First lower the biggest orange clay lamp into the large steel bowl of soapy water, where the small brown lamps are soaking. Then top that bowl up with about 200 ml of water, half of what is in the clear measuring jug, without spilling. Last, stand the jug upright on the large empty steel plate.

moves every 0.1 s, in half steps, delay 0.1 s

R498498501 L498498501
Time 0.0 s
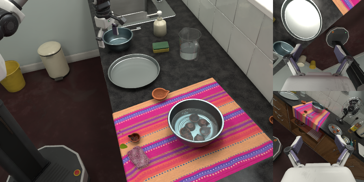C545 R390656274574532559567461437096e312586287 L453654487500600500448500415096e403576544

R498502501 L498502501
R498514501e506520501 L495514503e503510495
R498530501e506536501 L495530503e501528496
R498542501e506548499 L498542501e503536495
R498550500e508554500 L498550501e506538493
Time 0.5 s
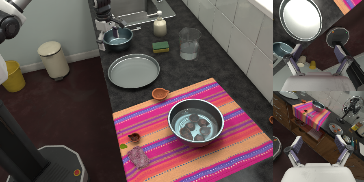C545 R390661274574532559567461437096e312590287 L453659487500600500448500415096e404580544

R498552500e508554500 L498550501e506540493
R498546501e506550499 L496546501e504538493
R498540501e504546501 L496540501e503536495
R496538501e504546501 L495540503e501536494
R496540501e506548501 L495542503e504536493
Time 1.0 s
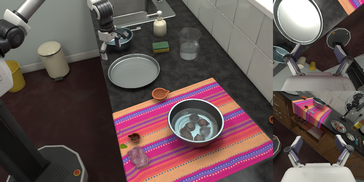C545 R390674274574532559567461437096e312602287 L453672487500600500448500415096e404592544

R498542501e506548501 L498542501e504534493
R498540500e506546501 L498540501e502534492
R498530500e502538500 L498530501e499530494
R498516501e500526502 L496516501e499518494
hold
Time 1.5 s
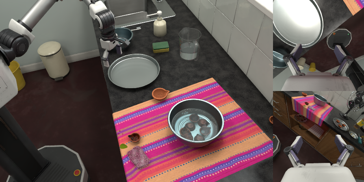C545 R390684274574532559567461437096e312613287 L453682487500600500448500415096e404603544

hold
hold
hold
hold
L507502497504506499500
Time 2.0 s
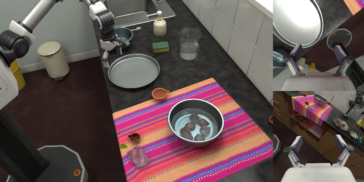C545 R390684274574532559567461437096e312614287 L453682487500600500448500415096e403604544

L517504490509516496500
L533508475516530493500
L547512464523546491500
L560518454529558490500
L565520451530564493500
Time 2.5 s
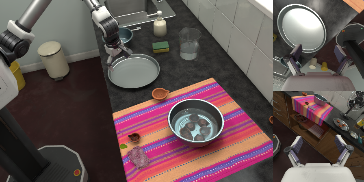C545 R390684274574532559567461437096e312614287 L462685481506599514427514433096e410588523

L564520453530568495500
L561522457530570497500
L558524460531570499500
L557524460531570501500
L557524460530570503500
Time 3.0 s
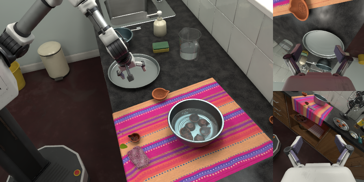C545 R390685274574532559567461437096e311614287 L479691468523591534404526495096e421583484

L557524460530570505500
L554526461529570507500
L551526465529568509500
L548524468526564510500
L542522471522558509500
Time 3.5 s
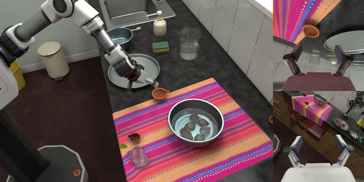C545 R390685274574532559567461437096e311614287 L493698457540584538420511558096e426592464

L532516479517544506500
L519508488510528502500
L507504497504514501500
L502500500
L500498502
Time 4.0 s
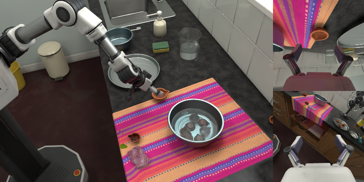C545 R390685274574532559567461437096e311614287 L500702453546581535439500579096e428598459

hold
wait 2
L497498505
hold
L497498505
hold
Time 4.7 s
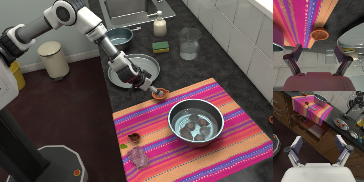C545 R390685274574532559567461437096e311614287 L500702453546581535439500579096e428598459

hold
hold
L503508507
L506520510
L512536517
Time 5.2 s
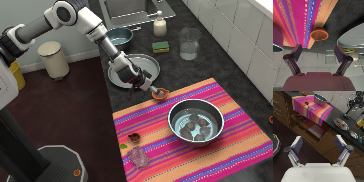C545 R389685274574532559567461437096e311614287 L500703454546582535439500579096e428598460

L519550523502500500500
L521554523
L520548521
L516538518
L511528515
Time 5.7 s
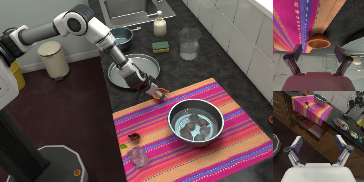C545 R390685274574532559567461437096e311614287 L506716459545582536439499579096e434609460

L508518510
L504510507
L501504504
hold
hold
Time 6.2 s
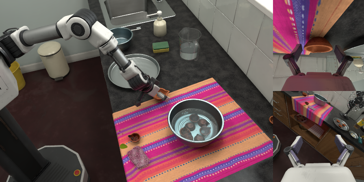C545 R390685274574532559567461437096e311614287 L508719460546581536439499579096e435614461

L497498503500500498474
hold
hold
hold
hold
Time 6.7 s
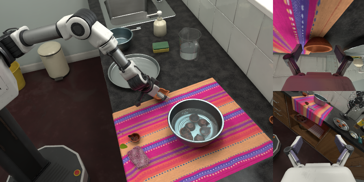C545 R390685274574532559567461437096e311614287 L507719460546581536439499579096e435614461

hold
hold
L498500501
hold
L498500501500500500494
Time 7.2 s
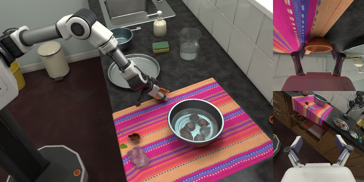C545 R390685274574532559567461437096e311614287 L508719460547581536439500579075e435614461

L498494501
L497486503
L497470503
L497452503
L498450501
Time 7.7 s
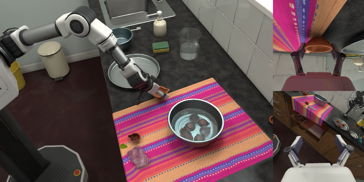C545 R390685274574532560567461437096e311614287 L508715460547581536440500580075e435612462

L496462501
L498478501
L500490502
hold
hold
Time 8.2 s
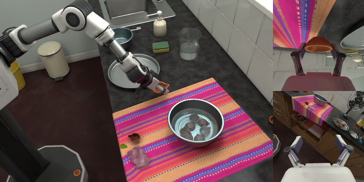C545 R390685274574532559567461437096e311614287 L508708460546581536439499580075e433606463

hold
L502492492498506500500
L509484479498512500500
L518474459500520500500
L526464440500528500500
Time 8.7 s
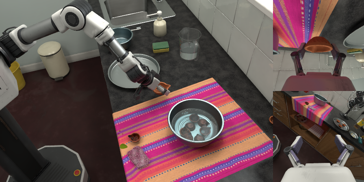C545 R390685274574532559567461437096e311614287 L509706457548581533444500583075e432605463

L533458428500534500500
L536454422498538500500
L537458420498540500500
L539464421498540500500
L536478422499538498500
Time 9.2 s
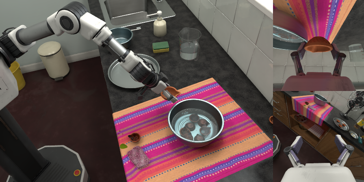C545 R390685274574532559567461437096e311614287 L519696436556581516474499596075e430604455

L536488422499538498500
L536494424498538500500
L533498430498536500500
L529504437499532498500
L525514444499528498500
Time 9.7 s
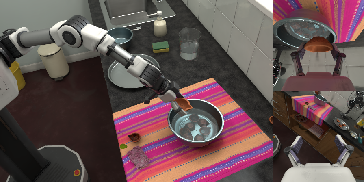C545 R390685274574532559567461437096e311614287 L529694416558582497507499600075e431613447

L517528463498520500500
L509542479498514500500
L502552492
L498552501
L497540505
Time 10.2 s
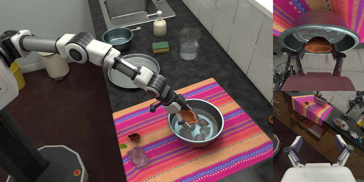C545 R390685274574532559567461437096e311614287 L533704408557582489520500598075e434629443

L497524505
L495510505
hold
L495498503
hold
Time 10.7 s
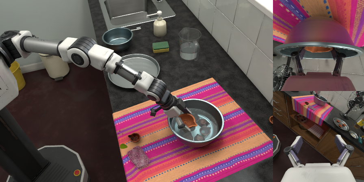C545 R390685274574532559567461437096e311614287 L533709408557581489520500598075e434634443

hold
L495502505
L492506506
L492508506
L492506506
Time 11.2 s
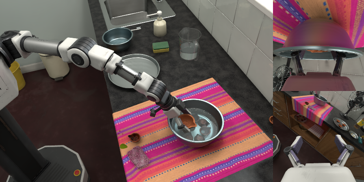C545 R390685274574532559567461437096e311614287 L532710408557581489520500598075e434634443

L492508506
L492508506
L493508504
L495508503
L495508503
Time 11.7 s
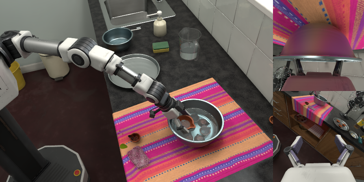C545 R390685274574532559567461437096e311614287 L532713409557581489520500598075e434635443

L497506503
L495498503
hold
L497498503
hold
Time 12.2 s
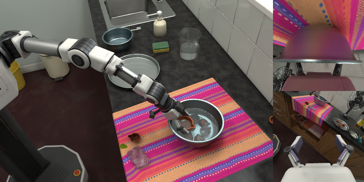C545 R390685274574532559567461437096e311614287 L531714408557581489520500598075e434635443

hold
hold
hold
hold
hold
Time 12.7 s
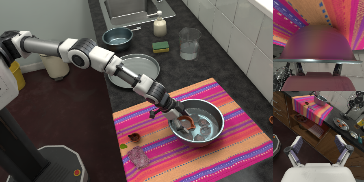C545 R390685274574532559567461437096e311614287 L531714409557581489520500598075e434635443

hold
hold
hold
hold
hold
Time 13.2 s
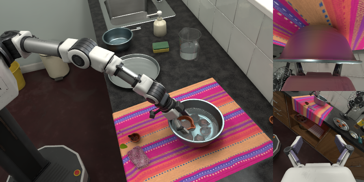C545 R390685274574532559567461437096e311614287 L532714409557581489520500598075e434635443

hold
hold
L497498503500500500513
hold
hold
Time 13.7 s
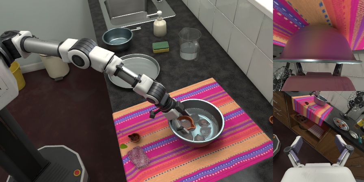C545 R390685274574532559567461437096e311614287 L532714409557581489520500598084e434636443

hold
L495496503
L495490505
L493480504
L493466504
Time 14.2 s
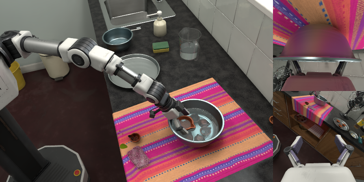C545 R390685274574532559567461437096e311614287 L532712409557581489520500598089e434635443

L491452504
L488442506
L488438506
L490440506
L491448504
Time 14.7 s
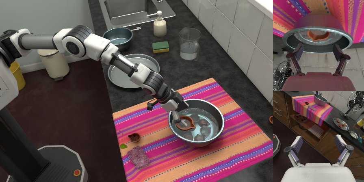C545 R389685274574532560567461437096e311614287 L530699409557581489520500598089e433622445

L493460503
L495474503
L497488503
hold
L497498503
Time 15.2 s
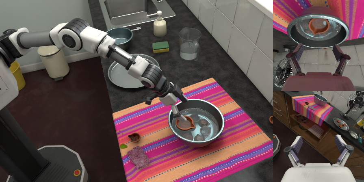C545 R390685274574532559567461437096e311614287 L529692409557581489520500598089e431615445

hold
hold
L499498506499498498500
L504494511497496497500
L508490518497492497500
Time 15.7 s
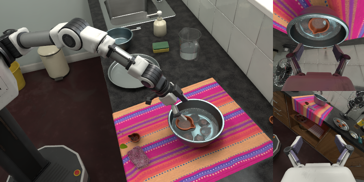C545 R390685274574532559567461437096e311614287 L529691409558581489519500598089e431615446

L514486528495488497500
L521482536491482494500
L525478543488478491500
L528474549484476490500
L532470559482474490500
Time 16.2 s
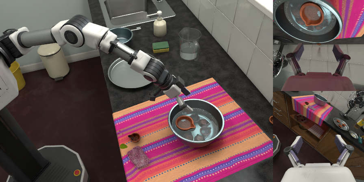C545 R390685274574532559567461437096e311614287 L535687417563577491505508600089e432614449

L534464565480470487500
L537460570477468484500
L536460574473466484500
L535458580469466485500
L534456584465466484500
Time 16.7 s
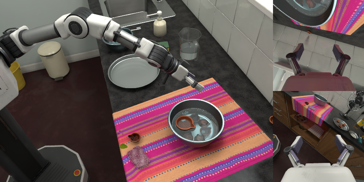C545 R390685274574532559567461437096e311614287 L545678435574567495479530593089e434612459

L533456588463464481500
L530458591459466482500
L526456590457468484500
L522458591455468483500
L518464592450470484500
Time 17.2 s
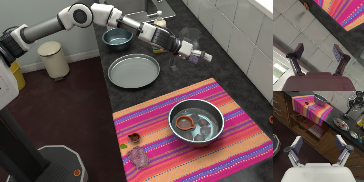C545 R390685274574532559567461437096e311614287 L555666459584554497461565565089e435610474

L512468591448474486500
L506472590447474488500
L501476586445476491500
L495482583444478493500
L492490580446480496500
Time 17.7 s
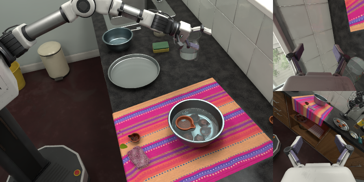C545 R390684274574532559567461437096e311614287 L558659482590543493458589515089e435609491

L486496579445482498500
Re508506502 L481502574444484502500e489514555
L480506569445486506500e488520553
L475516566446488510500
L470518569442484513500
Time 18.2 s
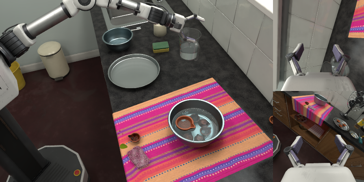C545 R390684274574532559567461437096e311615287 L556659501591539487459585466089e431611507

L466530568445484516500
L468528558451486515500
L468528550456486514500
L467528544458486515500
L468528540461488518500
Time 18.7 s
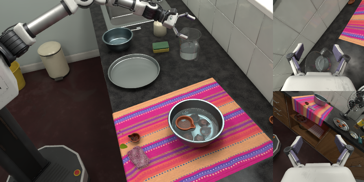C545 R390684274574532559567461437096e311614287 L548667518588544480457552426089e427615521

L469528536465488517500
L470528532470488516500
L471526528472490514500
L472524524476490515500
L475520519481492512500
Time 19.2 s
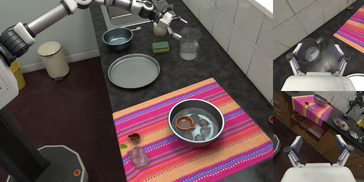C545 R390684274574532559567461437096e312614287 L542674526584549475460524412089e423619530

L480514516483492510500
L483510512488494509500
L488506507492496506500
L491502504
hold
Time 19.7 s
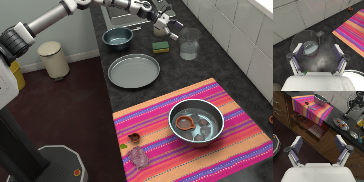C545 R390684274574532559567461437096e312614287 L538679530581553473465507407089e421621533

L494496499500500500500
hold
hold
hold
hold
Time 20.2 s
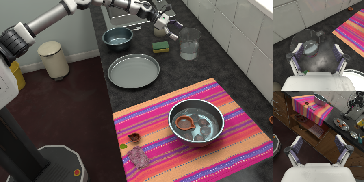C545 R390684274574532559567461437096e312614287 L537679530580553473465507407089e421621534

hold
L493494496
hold
hold
hold
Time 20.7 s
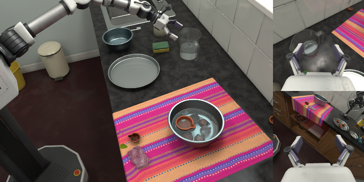C545 R390684274574532559567461437096e312614287 L537679530580553473464507407089e420621534

L500500498500500500460
L507508496500500500460
L516522491500498500460
L525532487500498500470
L532536487500498498500
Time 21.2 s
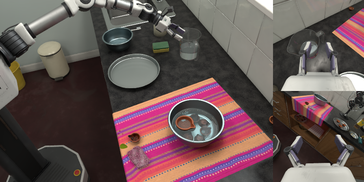C545 R390684274574532559567461437096e312614287 L540683529580553474465507407042e424622530

L532534487
L527524488
L523516491
L516508493
L508504494
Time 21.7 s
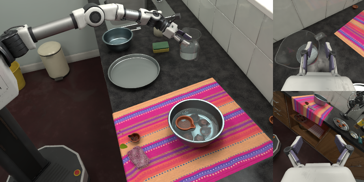C545 R390684274574532559567461437096e311614287 L549691526581553474465507406040e433635517

L501500496
hold
hold
L494498499500498500460
hold
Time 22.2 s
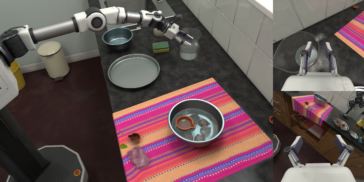C545 R390684274574532559567461437096e311614287 L550691525581553474466507406040e434640514

hold
hold
hold
hold
L494494499
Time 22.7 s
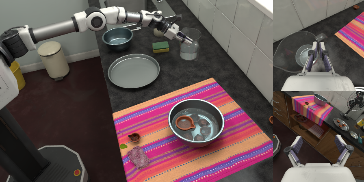C545 R390684274574532559567461437096e311614287 L550692525581553475466507406007e434640514

L494490499
L494484499
L494474499
L494466499
L494460499
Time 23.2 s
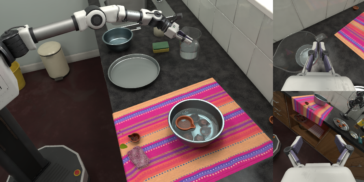C545 R390684275574532559567461437096e311614287 L550689526581553475467506406007e434638515

L492460498
L494468499
L494478499
hold
hold
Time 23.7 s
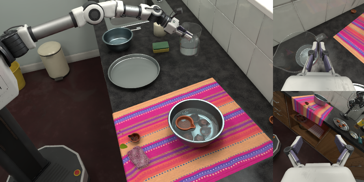C545 R390684274574532559567461437096e311614287 L550683525581553475466506406007e433632516

hold
L492490492502502499500
L490486479
L489482458502502500500
L490478438500504500500
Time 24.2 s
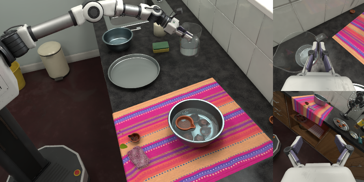C545 R390684275574532559567461437096e311614287 L550682523581553474466506406007e433630517

L488474417498506500500
L485470404498508500500
L484468400499508498500
L484470400497510497500
L484470400496510499500
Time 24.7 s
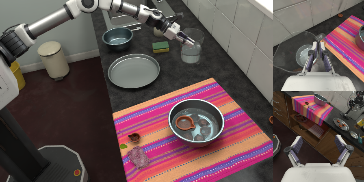C545 R390685274574532559567461437096e311614287 L548677502579553469462505408007e431617514

L486470402494508499500
L486468400495508497500
L484470400493508496500
L485468398492508498500
L485468398490508498500
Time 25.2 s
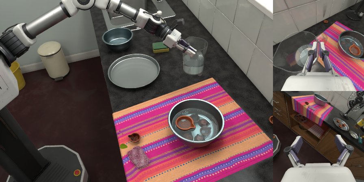C545 R390685274574532559567461437096e311614287 L545670473577549459454498411007e431609504

L485468398488508497500
L484470400488508497500
L484470402488508497500
L484470400486508497500
L486470400484508496500
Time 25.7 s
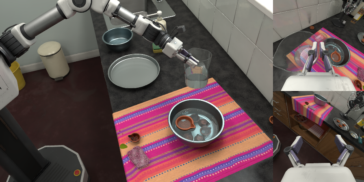C545 R390685274574532559567461437096e311614287 L542663445574543448448488415007e432603491

L486470402484506496500
L484472400482506498500
L484476400482508498500
L486480400480508497500
L486484400478508497500
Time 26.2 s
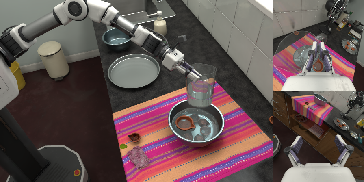C545 R390685274574532559567461437096e311614287 L539657418571532437443475422007e433602475

L484488400478508499500
L484490400477508501500
L486494402475506500500
L485498404474506498500
L486506417476506499500
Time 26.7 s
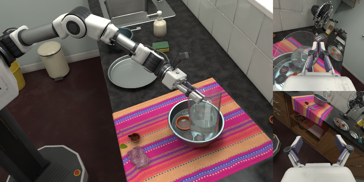C545 R390685274574532559567461437096e311614287 L537656390566518427438458433007e433610457

L489512434482506500500
L491512459487504501500
L493510478490502500500
L493502494494500499500
hold
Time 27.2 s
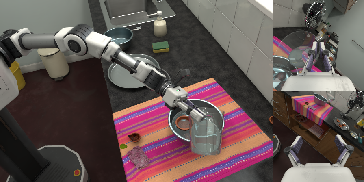C545 R390685274574532559567461437096e311614287 L535660376563508423436450442007e433622447

L495494505
hold
hold
L495494503497500497500
L495498505
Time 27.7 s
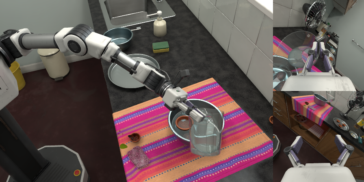C545 R390685274574532559567461437096e311614287 L535660376564509423436450442007e433622446

L496508507494500499500
L497516514490500500500
L498520518485500501500
L499516522481500502500
L496510526479502501500
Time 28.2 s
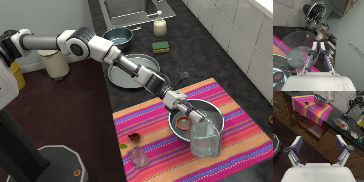C545 R390685274574532559567461437096e311614287 L535664378563502423436445446007e434626447

L496502526479502501500
L497500524482500500500
L496500518482500500500
L497502514485500501500
L497502512488500499500
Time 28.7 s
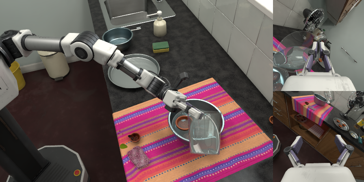C545 R390685274574532559567461437096e311614287 L536666383563490423437435458007e436632449

L497498512488500499500
L495498511488500499500
L495498513488500499500
L497500514490500500500
L497498512490500500500
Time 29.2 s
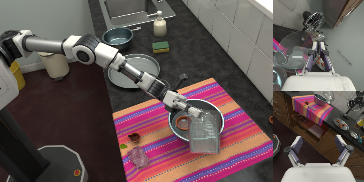C545 R390685274574532559567461437096e311614287 L536667386562483424437431464007e437636450

L497500512487500501500
L495500511487500501500
L495498511490500500500
L497496512490500500500
L496496509490500500500
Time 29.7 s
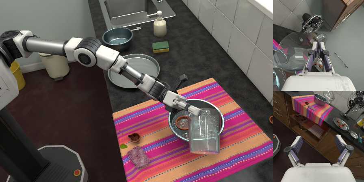C545 R390685274574532559567461437096e311614287 L536668388563477425438427471007e437639450

L496496507
L497496505496500499500
L495494505496500499500
hold
L495494503496500499500
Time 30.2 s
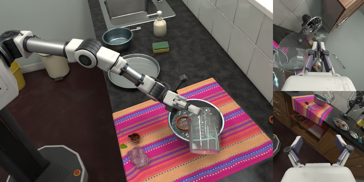C545 R390685274574532559567461437096e311614287 L536669389563475426439426473007e437641451

L497496503496500499500
L497494505
hold
L495494505496500499500
hold
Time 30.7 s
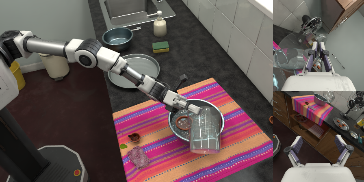C545 R390685274574532559567461437096e311614287 L536668389563474427439425474007e437641451

hold
hold
L496494501500500498500
L495494497507500497500
L494492490513500497500
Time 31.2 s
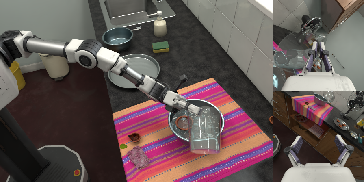C545 R390685274574532559567461437096e311614287 L536668389563474426438426474007e437642451

L493490484519500498500
L492488480525500498500
L493482478528498496500
L493480476530498497500
L494476474530500497500
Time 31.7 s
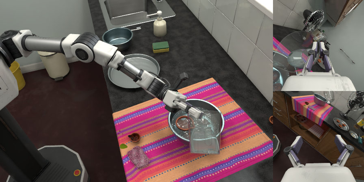C545 R390685274574532560567461437096e311614287 L536666383563490423437435457007e436633450

L494472474528500496500
L491464484526496496500
L487454503523492497500
L480450526521488497500
L474456549521484499500
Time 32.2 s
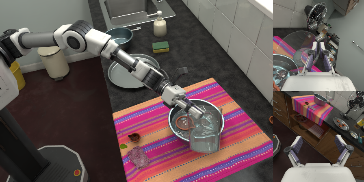C545 R390685274574532560567461437096e311614287 L534658380566509426438450439007e433619448

L470474567520480501500
L468492575520478501500
L467504579520476501500
L467508581520474503500
L465508582519474504500
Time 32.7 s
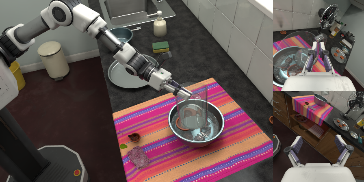C545 R390685274574532560567461437096e311614287 L526654398580523444453465419007e426596456

L464508584519474506500
L464510586519472506500
L463514588519472506500
L465520590517472508500
L464524592515470507500
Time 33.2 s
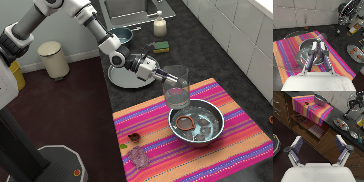C545 R390685274574532560567461437096e311614287 L517658420588537470476480405007e420584465

L462526594515468507500
L460528595515468507500
L459526597512468509500
L459526599512466509500
L459526599510466509500
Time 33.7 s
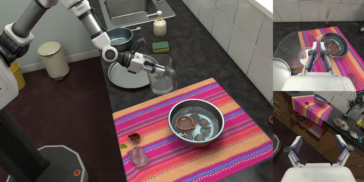C545 R390685274574532560567461437096e311614287 L508664442589545497501491400007e418579475

L456528601508466508500
L458526603508466508500
L458524603506466508500
L456524601505466505500
L454524600505464505500
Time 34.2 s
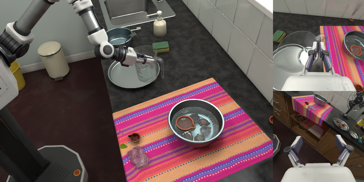C545 R390685274574532560567461437096e311614287 L496672470581551528532500405007e418581489

L455524598503466505500
L457524597503468503500
L462530584503472503500
L471536563501476502500
L478540540502484500500
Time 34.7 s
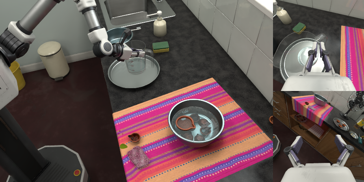C545 R390684274574532559567461437096e311614287 L486679494569553549556503417007e419589508

L487540520502492500500
L494534507
L496524501
L496514501
L495506503
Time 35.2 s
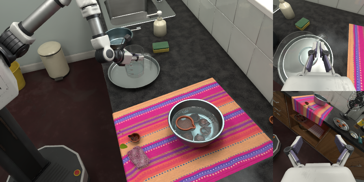C545 R390685274574532559567461437096e312614287 L484689497567553552560503420007e424595508

L495502503
hold
L498498501502500500500
hold
hold
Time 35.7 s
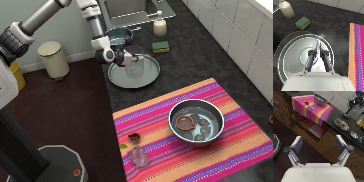C545 R390685274574532559567461437096e311614287 L484690497566553553560504420007e424596508

hold
hold
L500498502
hold
hold
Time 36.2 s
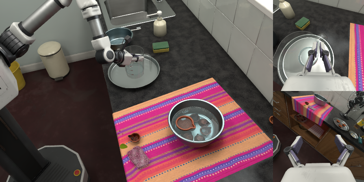C545 R390684274574532559567461437096e311614287 L484690497566553553560504420007e424596507

hold
L497498503500500500533
hold
hold
hold
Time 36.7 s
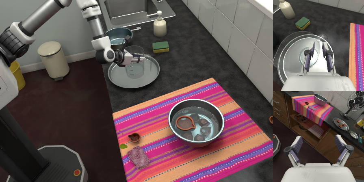C545 R390685274574532559567461437096e312614287 L484690498566553553560504420037e424596508

hold
hold
L496496499
L491492496
L484484490
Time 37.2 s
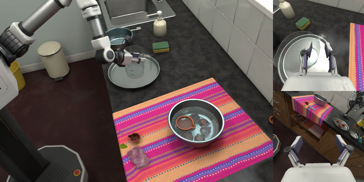C545 R390685274574532559567461437096e312614287 L484690497566553553560504420040e424596507

L475474484
L467462476
L462448471
L460440470
L459436472
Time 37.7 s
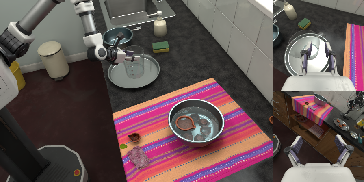C545 R390685274574532559567461437096e312614287 L476680491566553553560504420040e420588504

L465442475
L475456482
L486474491
hold
hold
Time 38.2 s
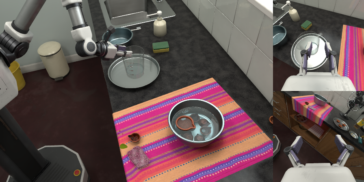C545 R389685274574532559567461437096e312614287 L470669486566553553560504420040e412576498

L499498504
hold
L498498501
hold
hold
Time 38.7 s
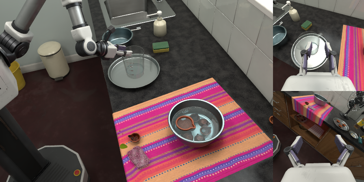C545 R390685274574532559567461437096e312614287 L470669486566553553560504420040e412576498

hold
hold
hold
hold
hold
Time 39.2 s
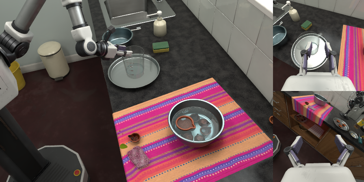C545 R390685274574532559567461437096e312614287 L470669486566553553560504420040e412576498

hold
hold
hold
hold
hold
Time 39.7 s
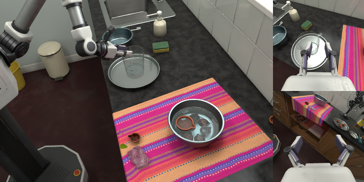C545 R390685274574532559567461437096e312614287 L470669486566553553560504420040e412576498

done
